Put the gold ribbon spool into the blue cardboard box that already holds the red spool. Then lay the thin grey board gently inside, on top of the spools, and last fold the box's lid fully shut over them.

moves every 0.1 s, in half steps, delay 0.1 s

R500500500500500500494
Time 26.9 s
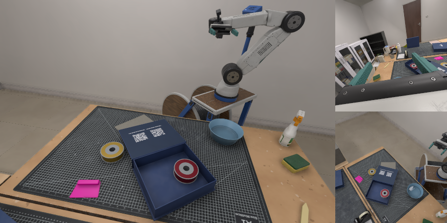C533 R578531491503507400400503498110

R493506496
R481512488503502499490
R469522477505502498500
R458530469507504499495
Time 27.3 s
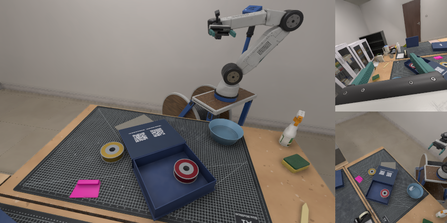C533 R573534488502510400400504499095

R443540461509506500500
R434548454510506498496
R427552450511506497500
R425554449513508498496
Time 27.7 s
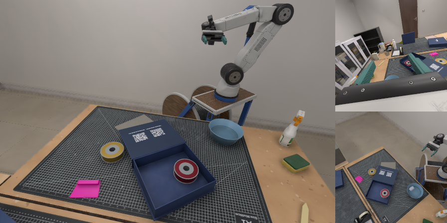C533 R558545477498517402400505503087

R423554449512508499500
R423554449512508499496
R421554448513508498500
R424554447513508498496
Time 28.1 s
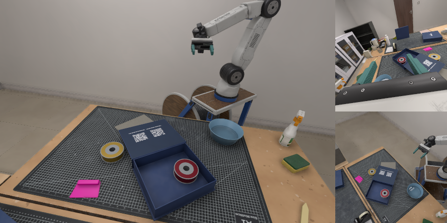C533 R544555467494525403400506508083

R424556447512508499500
R423554449512508499496
R421554448513508498500
R423554449513508498496
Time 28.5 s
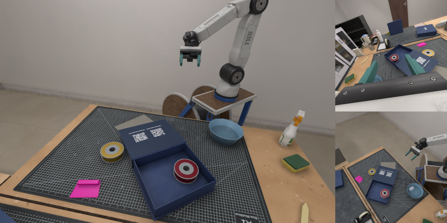C533 R527567456489534407401506514075

R423554449512508499500
R423554449512508499495
R423554449512508499500
R423552449510508498496
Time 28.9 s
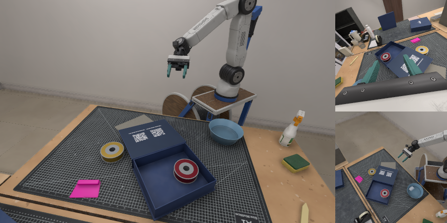C533 R508581443484543411402506520062

R422552450511508497500
R423554449513508498496
R423554449512508499500
R423554449512506499497
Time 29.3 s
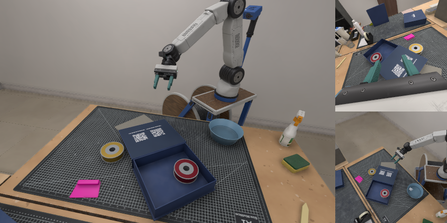C533 R494591433481551416403506525058

R422552450512508499500
R425552449512508499500
R425552449510508498500
R424552451510508498500
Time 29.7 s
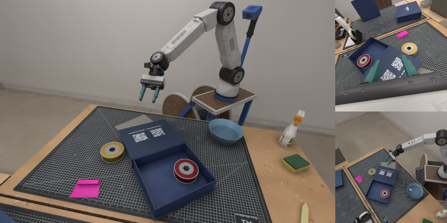C533 R477603421478558422405504530055

R425552449513506498500
R425552449513506498500
R425554449512508499500
R424552451512508499500
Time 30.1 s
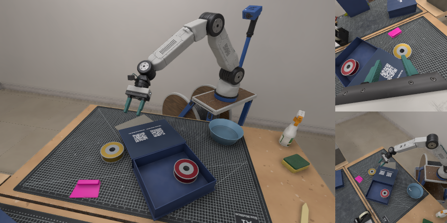C533 R460615410476566428406503535055

R425552449510508498500
R425552449510508498500
R431554455510506498500
R441554462509506500500
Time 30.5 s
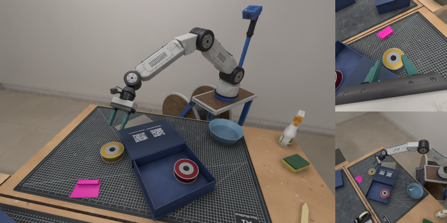C533 R444627399474572435408502539055

R455550470506504501500
R466544478504504500500
R480532487
R492522494
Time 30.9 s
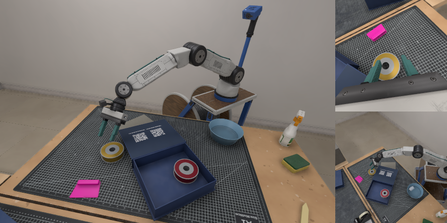C533 R436637394472574439409500542055

R496512498
hold
R500502500
hold
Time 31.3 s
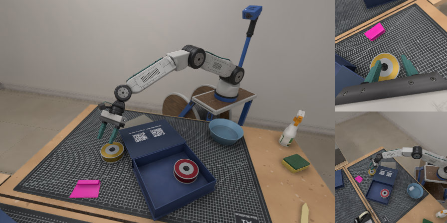C533 R436639394472574439409500542055

R500502500
hold
hold
R501500503
R502506501
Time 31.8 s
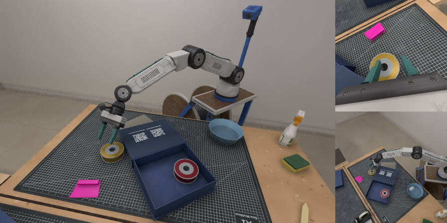C533 R436639394472574439409500542055

R502514501
R502522501
R502526501
R502528501
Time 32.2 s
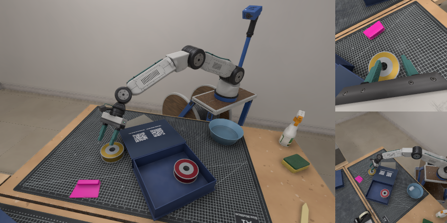C533 R436644394472574439409500542055

R500528500
R499522502
R500516500
R500510500
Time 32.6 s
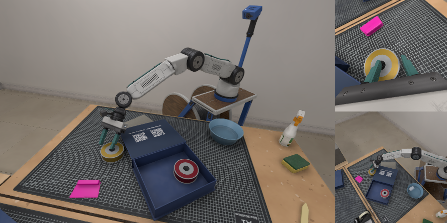C533 R436649394472574439409500542055

R500508500
R502504501
hold
hold
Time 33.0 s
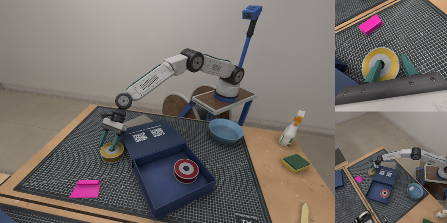C533 R436650394472574439409500542055

R500500500500500500497
hold
hold
R500498500500500500497
hold
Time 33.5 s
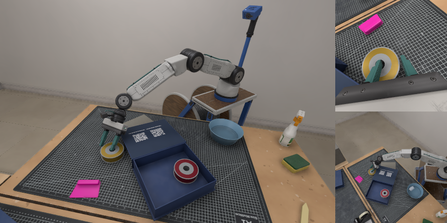C533 R436650394472574439409500542049

R500500500500500500497
hold
R500500500500500500497
hold
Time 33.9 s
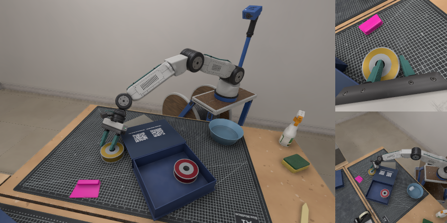C533 R436650394472574439409500542043

R499500502500500500497
hold
R500500500500500500497
hold
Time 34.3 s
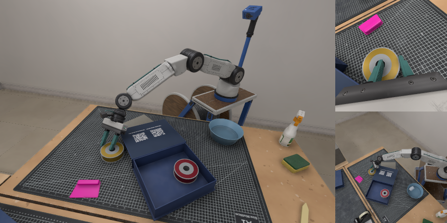C533 R436650394472574439409500542041

R500500500502500501497
R500500500502500501497
R500500500500500500497
hold
R500500500500500500497
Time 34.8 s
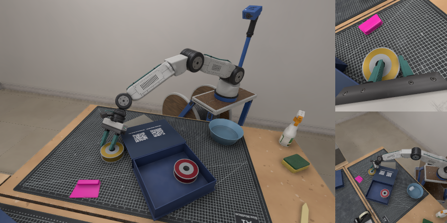C533 R436650394472574439409500542041

hold
R500498500
R503490499
R504480497
R505466491499498502500
R506456480499496502500
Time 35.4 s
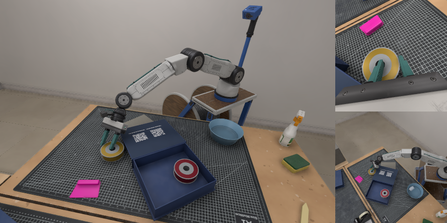C533 R437647394472574439409500542041

R511446465498494504500
R517444450497490505500
R523444435495484509500
R529448423494480511500
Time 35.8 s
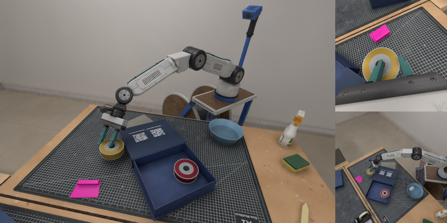C533 R440636385473572436407497536041

R543456418493476510500
R553462420495474509500
R566468426497472505500
R577476434498470504500
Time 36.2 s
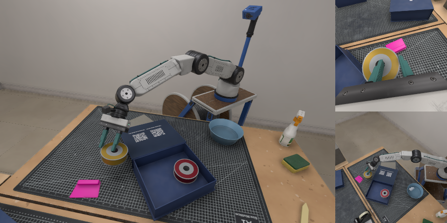C533 R450626367481568430402491518041

R586484448502470501500
R596492460504470497500
R601502476505472494497
R601512487508474493500
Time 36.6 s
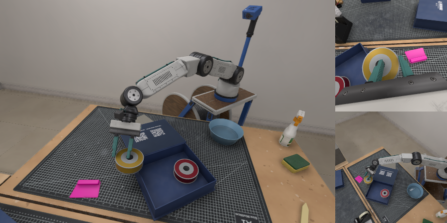C533 R469624356497570428400491495041

R593518494509480491500
R583524496507484490500
R567524497505488494500
R552522496505492496500
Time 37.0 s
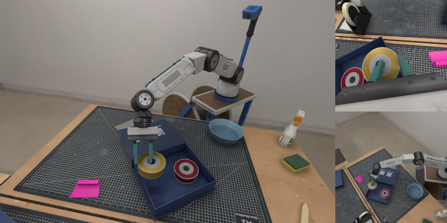C533 R489629354512573433402498481041

R533516497
R519512494
R510506494
hold
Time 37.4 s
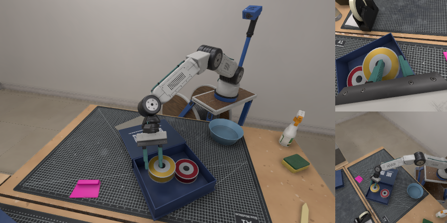C533 R495632353514574434402500479041

hold
R500500500
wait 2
R499510502
R501522503
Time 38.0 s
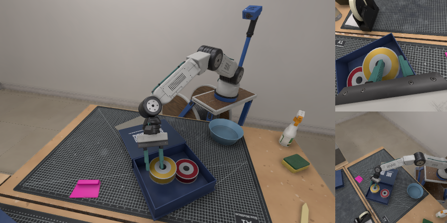C533 R496633353514574434402500479041

R502536501
R500544500
R500548500
R500544500
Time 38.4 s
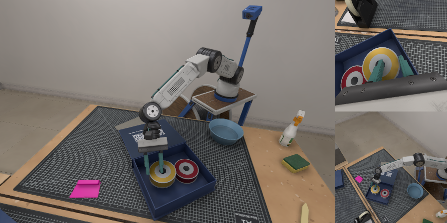C533 R496641353514574434402500479041

R500536500
R500524500
R502514501
R502510501500500500507
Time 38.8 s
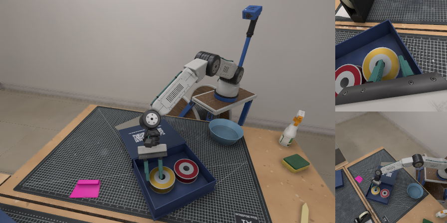C533 R496649353514574434402500479041

hold
hold
hold
hold
hold
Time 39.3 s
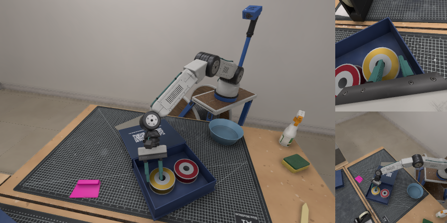C533 R496649353514574434402500479041

hold
hold
hold
hold
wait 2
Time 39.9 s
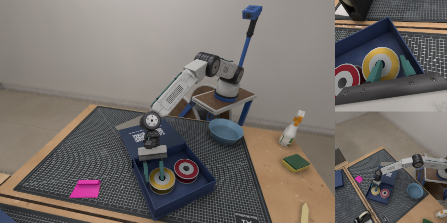C533 R496649353514574434402500479048

R500490500
R499482502500500500508
R496470507
R493462517500500500516
R488454532
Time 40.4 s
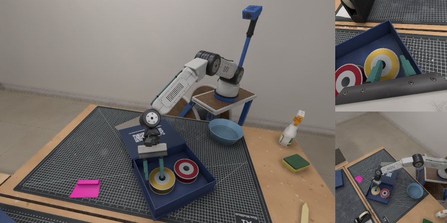C533 R495643355514574434402500479064

R484452548501502498508
R476456567501504498500
R470464579502504501507
R467474589502504501500
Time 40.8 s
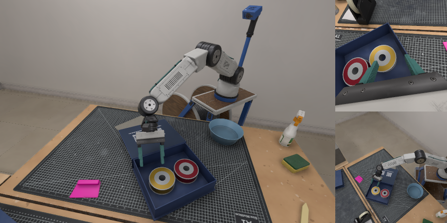C533 R491635366513574434402500481079

R464484594500504500508
R462490598500506500500
R464494599502506501508
R464498599502506501500
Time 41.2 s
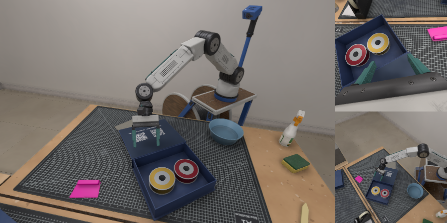C533 R483632387510574434401500485095

R464502599501504498505
R465506597501504498500
R463510596502506501500
R463514596502506501500
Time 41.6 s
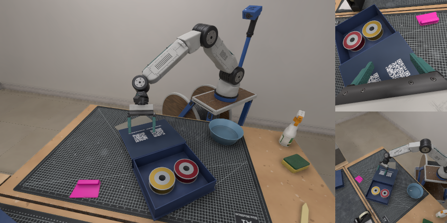C533 R475633411507575434401500489100

R463518596
R467524593500504500500
R469530590500506500500
R471534577
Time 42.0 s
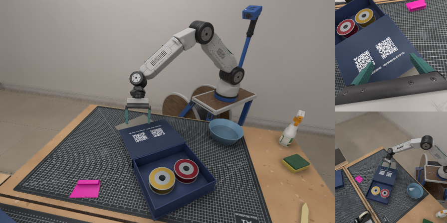C533 R467638432505575434400500493100

R476538564503504499500
R481538549
R488534536
R493528521
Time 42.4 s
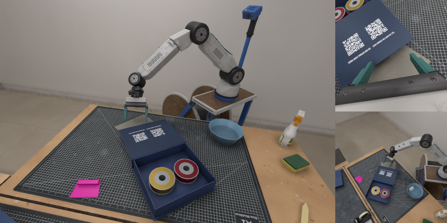C533 R463646444504575434400500495100

R495518509
R498510504
hold
hold
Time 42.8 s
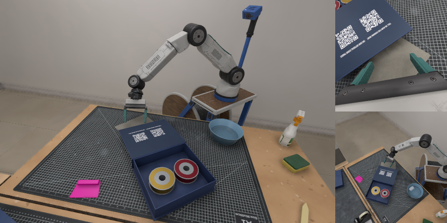C533 R463649445504575434400500495100

R500500500
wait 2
R500508500
R500516500
R500522500
R500522500
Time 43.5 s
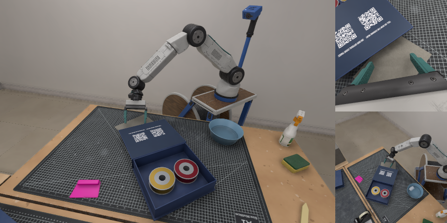C533 R463652445504575434400500495100

R500520500
R500518500
R500514500
R499508502
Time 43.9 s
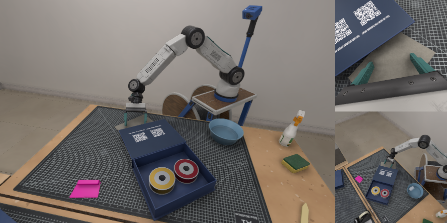C533 R462655445504575434400500495100

R500510509500498500500
R499510520500496500500
R496510534502492501500
R496510543502490501500
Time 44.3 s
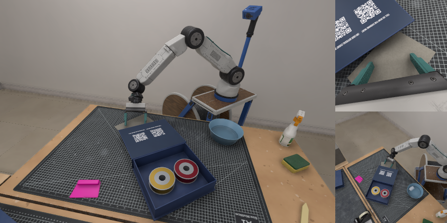C533 R462655449505575434400500492100

R495510554503488499500
R494510563503484499500
R495510565502484501500
R495510565502484501500
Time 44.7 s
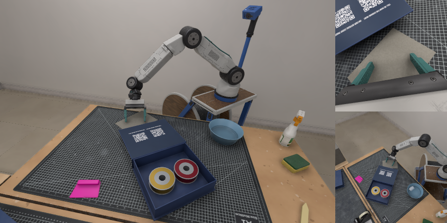C533 R461655459511575434401500483100

R495510558502486501500
R496510547503488499500
R498510535503490499500
R499510524502494501500
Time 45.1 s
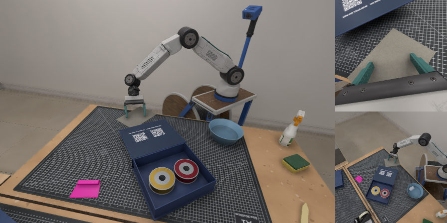C533 R459655470518574435404500474100

R501510516
R502510510504498502500
hold
hold
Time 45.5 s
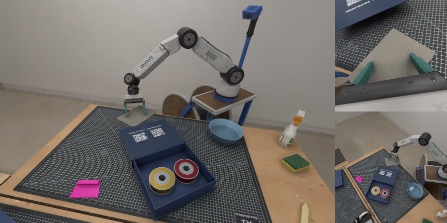C533 R459655473519575436404500472100

hold
R503504504502498501480
R503498506501498503460
R507492508500500509460
R510484512497500514460
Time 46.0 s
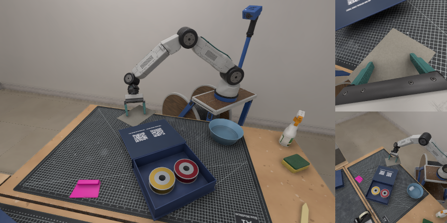C533 R460654474517575436404497472100

R513480518494500520500
R516478522493500526460
R519478524491500529460
R521478525491500531479
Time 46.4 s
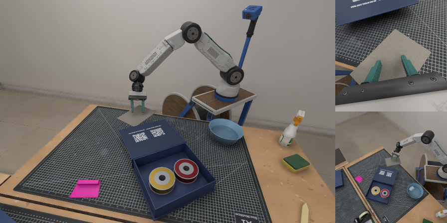C533 R463650478505574433406481472024

R520482526490502533500
R520484526491502534500
R519488528491500534500
R517492527490500533500
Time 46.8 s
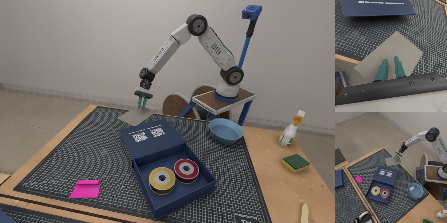C533 R468646484484567427415453476018

R516498529490500533500
R516504529491500534500
R516506529491500534500
R516508529491500534500
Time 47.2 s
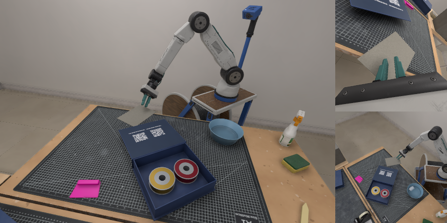C533 R471647491468555423430432480018

R516508529490500533500
R516508531490500533500
R516508529491500534500
R514510525491500534500
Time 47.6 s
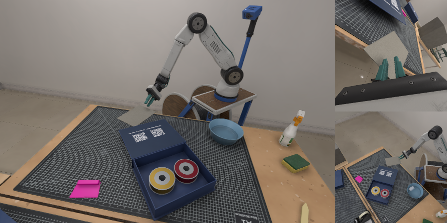C533 R475649497456540420450415486018

R511512522489500535500
R510514519489500535500
R507514513491502534500
R504516509491502534500
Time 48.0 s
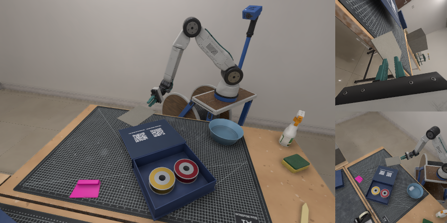C533 R477651501447521418474404492018

R503520506491500531500
R502520505492500528500
R499516502492500523500
R501512498493500517500
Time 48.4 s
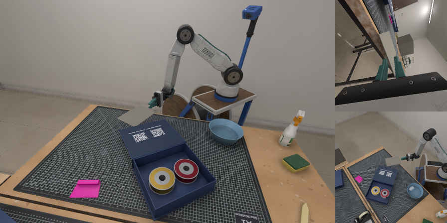C533 R478655502444506417493400498018

R499510497497500510500
R499508497
R499504497499500502500
hold
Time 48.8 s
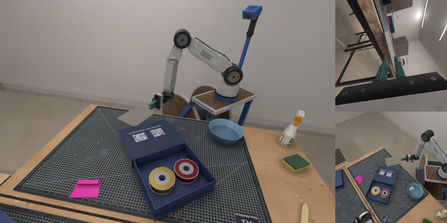C533 R477657502444500417500400500018

hold
hold
R497500496
R491500491
R488500485
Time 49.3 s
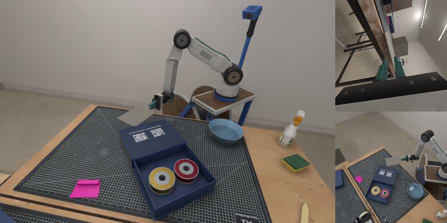C533 R477657501444500417500400500018

R485500481
R483500477
R483500476
R489500483
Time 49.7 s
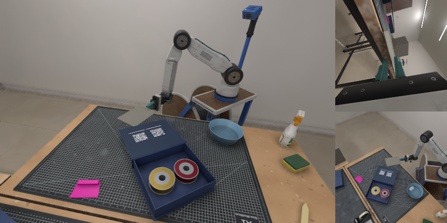C533 R473657496444500417500400500018

R492500489
R497500494
R499500497
hold
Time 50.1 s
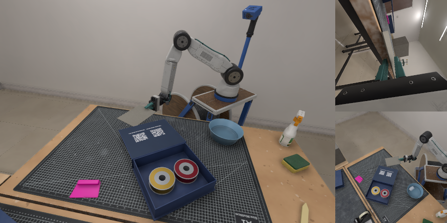C533 R472657494444500417500400500018

R500498500500498500482
hold
R500500500500500500500
hold
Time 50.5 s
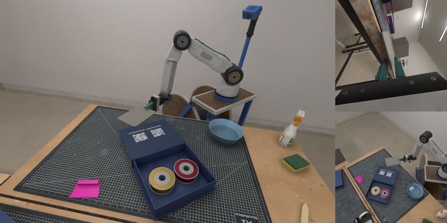C533 R472657494444500417500400500009

hold
hold
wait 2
R500492500
R500480500
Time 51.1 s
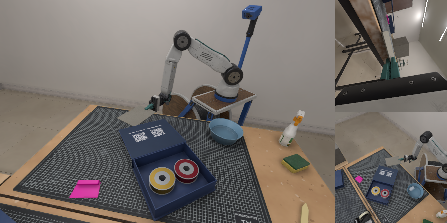C533 R472656494444500417500400500001

R500466496
R499454488501498498500
R505442478503496495500
R511432470506494492500
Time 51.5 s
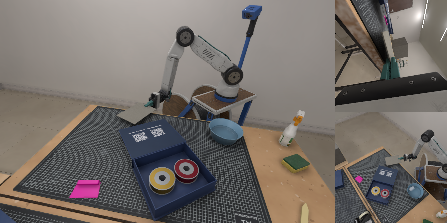C533 R472647491446502416498400499001

R517424459508490489500
R523424451510488485500
R529426445514486482500
R534430439515486481500
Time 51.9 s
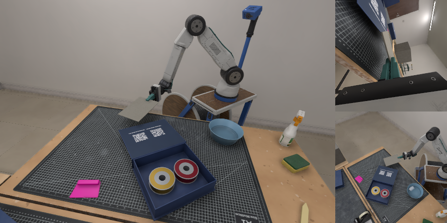C533 R477631481454516413487401489001

R536436435517488480500
R538442432521490482500
R539444430522494484500
R540448428524496485500
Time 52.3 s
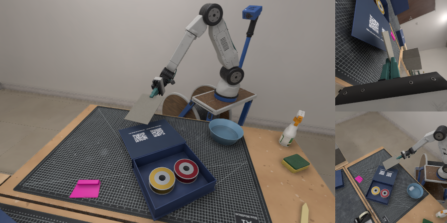C533 R485618466464535414474407473001

R541452426525500486500
R539456426523504490500
R541462422523506491500
R541466422523508494500
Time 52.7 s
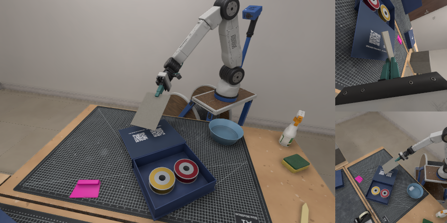C533 R495607447466556425464418455001

R542470420522512498500
R541474418518516500500
R539480417514518503500
R539486421512520504500
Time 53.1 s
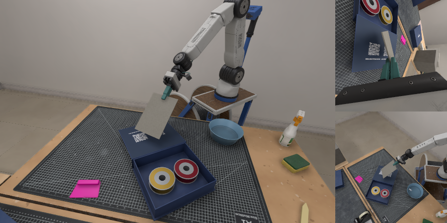C533 R504603429456565438459424449001

R527492444507514504500
R514494469503508504500
R507496481501506503500
R508498480501504503500
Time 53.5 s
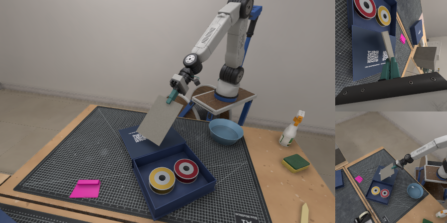C533 R507602421451566443457425450001

R510500480502504501500
R510500480501506503500
R508496480500506504500
R508496480498504504500
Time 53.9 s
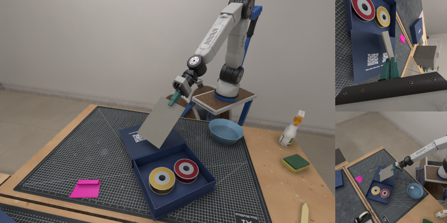C533 R509602417448566446456425451001

R513500471499508506500
R525506443498516512500
R535510419493522517500
R538516414491522518500
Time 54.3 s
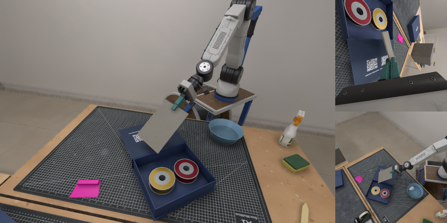C533 R515604403435559452458419459001

R539522417488520519500
R538532418484518521500
R534538421482516522500
R534546425480512521500
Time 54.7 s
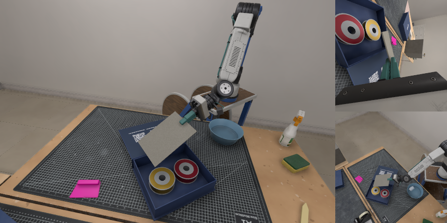C533 R523611385421542456466409474001

R532550433479508518500
R528554442483506516500
R521552452487504511500
R517548464491504509500
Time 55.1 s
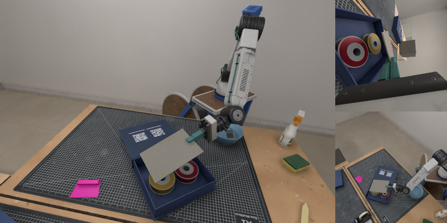C533 R528623373415528456475404486001

R512536477495502506500
R508526484
R502514492
R502508496
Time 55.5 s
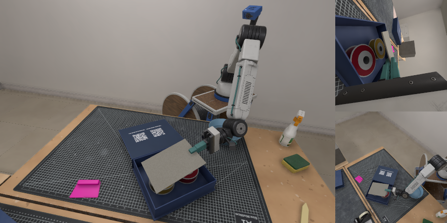C533 R530628370414526456477403488001

hold
hold
R500508500
R500516500
R497524501
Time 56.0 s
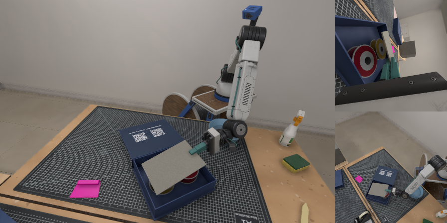C533 R530629370414526456477403488001

R497528501
R500526500
R500520500
R500514500
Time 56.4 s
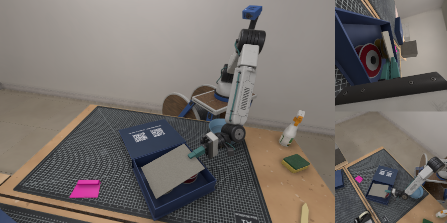C533 R530635370414526456477403488001

R500508500500500500517
R500502500
hold
hold
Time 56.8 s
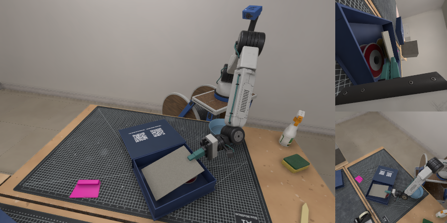C533 R530637370414526456477403488011

hold
hold
R500500500500500500517
R497500501503502495500
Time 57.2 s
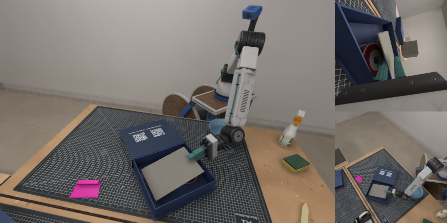C533 R530637370414526456477403488035

R496502500506502488500
R495502497509500478500
R495504497514500473500
R496506498516500470500
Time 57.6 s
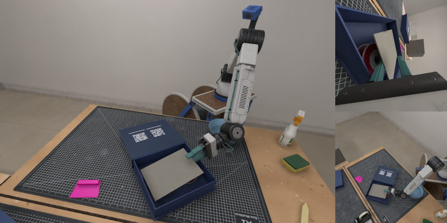C533 R528637370419541459463409481035

R498510499517500468503
R498514499517500468500
R500518500517500468500
R502518501517500468500
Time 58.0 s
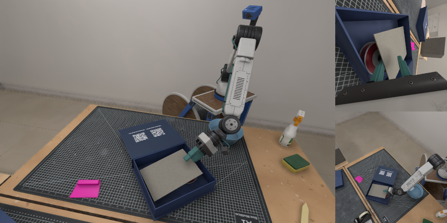C533 R528641369434567467441426469038

R504516502517500468500
R504516502513500471500
R505512503510498476500
R509508505508498484500
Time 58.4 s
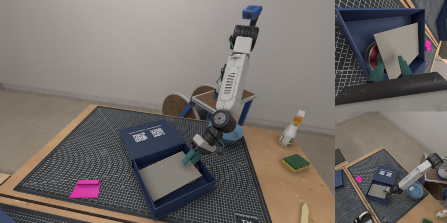C533 R529644370448581473428442463038

R509504505505500491500
R509502505
R508500506
R507500504
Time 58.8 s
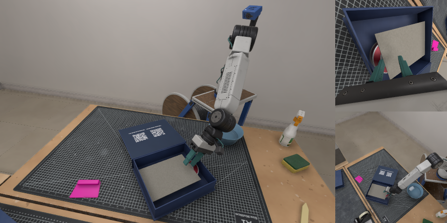C533 R531644371450583474426444462038

R504500502
hold
hold
hold
R502494501
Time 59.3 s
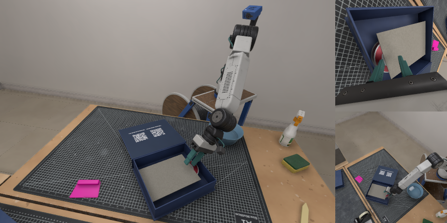C533 R531644371450583474426444462038

R504486502
R504476505
R504468509501500503504
R501462519502500505500
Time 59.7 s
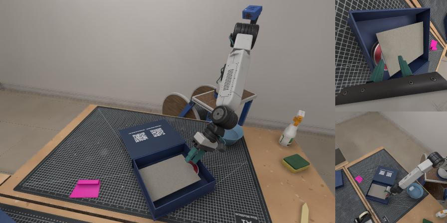C533 R532640372450583474427444462038

R498458530503500506507
R492460550503500511500
R485464564503500515503
R478472581506502519500
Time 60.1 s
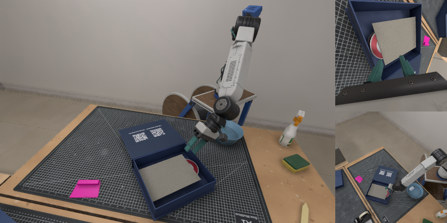C533 R531631382443579476432439461048

R472482592509502523503
R471490595508502524500
R471498598508502524500
R471504600508502524500
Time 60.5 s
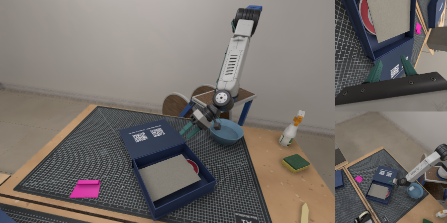C533 R524629406428567482444429457051

R469508599508502527500
R471516595508500527500
R472522596508500524503
R472526592507502522500
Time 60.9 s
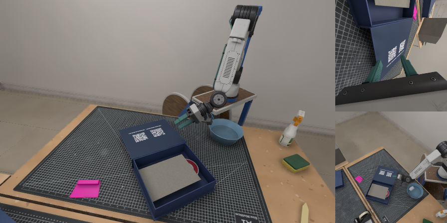C533 R517632427417554485458422453051

R473530585507502522500
R475534570506502519500
R477532558505502516503
R479530541503500511500
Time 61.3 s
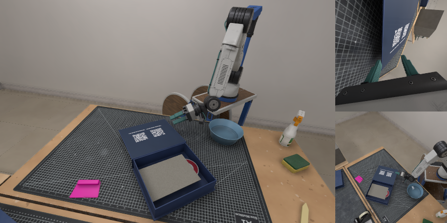C533 R513639441411544488467419451054

R482522527503500508500
R488516514
R493510505
R495504502
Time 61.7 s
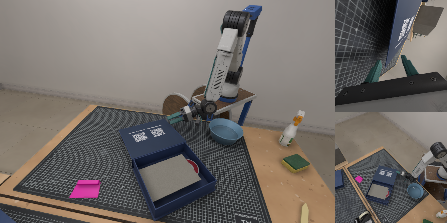C533 R510643444409541488470419450054

hold
R498500499
hold
hold
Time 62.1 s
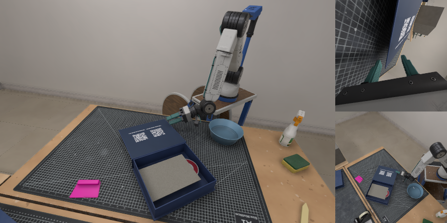C533 R509643444409541488470419450054

hold
R492502498
R483506498
R472510497
R463510497500498500500
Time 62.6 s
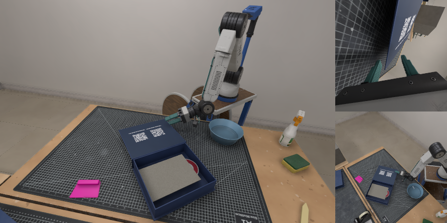C533 R505644444409541488470419450054

R463504497
R472494497503498499497
R484478496507494499500
R496462495513490498500
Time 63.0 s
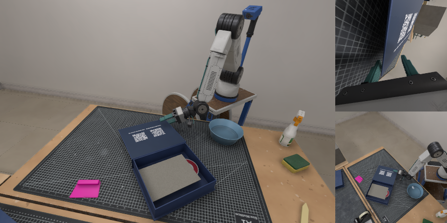C533 R499642443410542487472421445051

R503452495520486497500
R506448492526482498495
R508444489529478497500
R513444484531478496497
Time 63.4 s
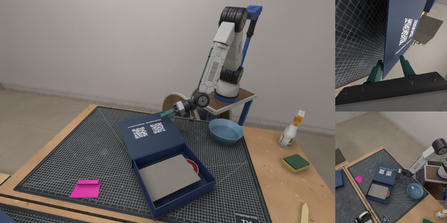C533 R501632441413546483478433430047

R514444482530478498500
R516446479530476498497
R519448476530476498500
R521450473530476500497
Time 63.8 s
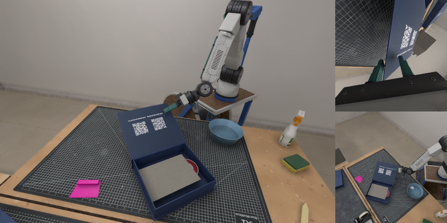C533 R504620437417552480491452413041

R523452469530476500500
R522452466528474499496
R524454463528474499500
R527454458528474499493
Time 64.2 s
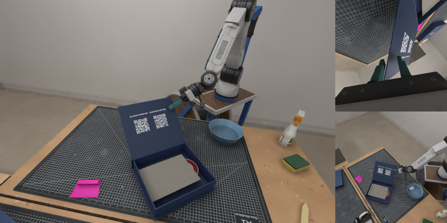C533 R509609429422557476508471405034

R532456451528472499500
R534456443528472499500
R537460434526472498500
R543464426524472497504
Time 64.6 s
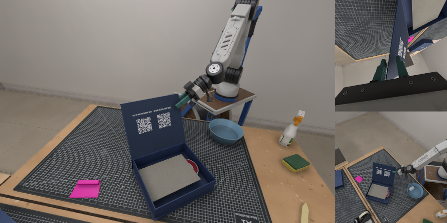C533 R517600417428564473527491404027

R547474419522472500500
R549486411520474501510
R548500408519476503500
R548514408517476507507
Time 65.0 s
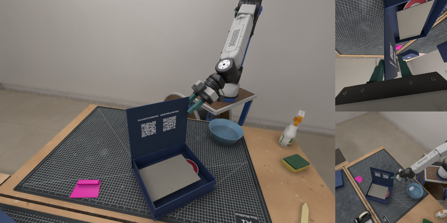C533 R527596397433568470546506411037

R548530412516476508500
R546542416518478509509
R541554422520478510500
R534562430520476510506
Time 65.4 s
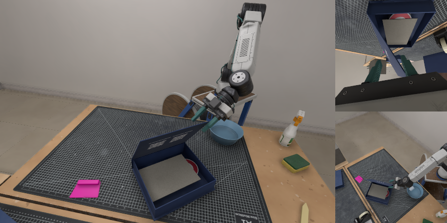C533 R537605379434568468559521422053

R529564441521474511500
R524566449520474513500
R516566456522474514500
R510564463523472512500
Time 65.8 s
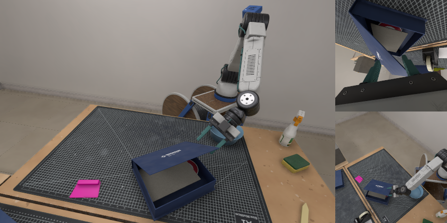C533 R543620367434567467570539440059

R508562472521474511500
R506556480520478510500
R507550486516484508500
R509540491511490506500
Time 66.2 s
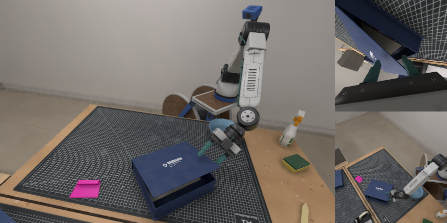C533 R544634361434567466575553460059

R514530498504494502500
R516524504
R515516506500500500500
R515510506
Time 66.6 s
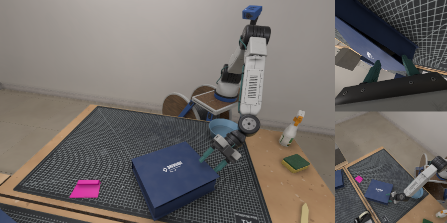C533 R548638362434567466575554462059

R512504506
R510500507
R508498506
R507500504
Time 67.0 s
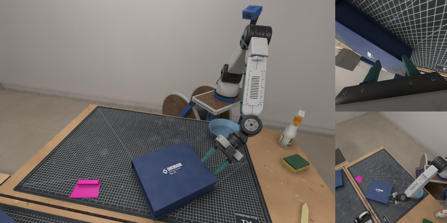C533 R550639363434567466575554462059

hold
R502500501
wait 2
R507490504500500500507
R514478507500500500511
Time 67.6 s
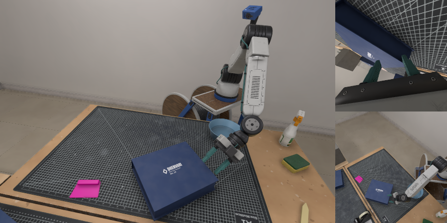C533 R551638364434567466575554462059

R521460511
R523444512
R525430513
R522428514
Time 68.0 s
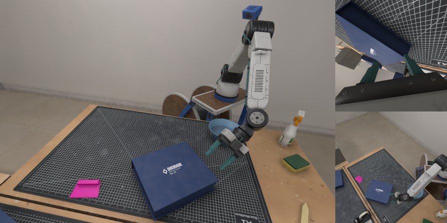C533 R555629366434567466575554462070

R516442508
R509460505
R505478503
R504490502
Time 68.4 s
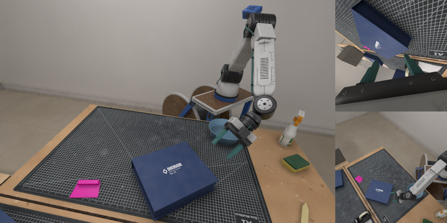C533 R558617368435567466575554462070

R500498500
hold
hold
hold
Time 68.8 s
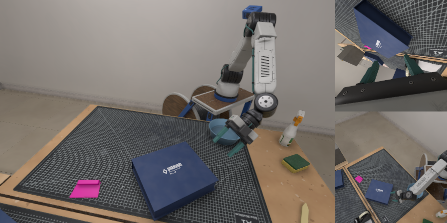C533 R558617368434567466575554462070

hold
hold
hold
hold
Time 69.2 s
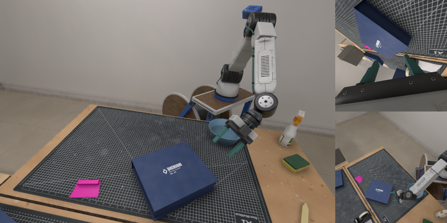C533 R558617368434567466575554462070

hold
hold
hold
hold
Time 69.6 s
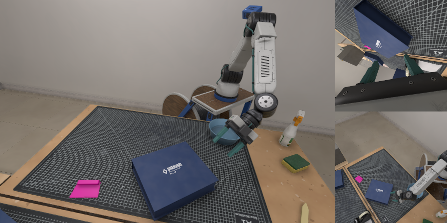C533 R558617368434567466575554462070

done
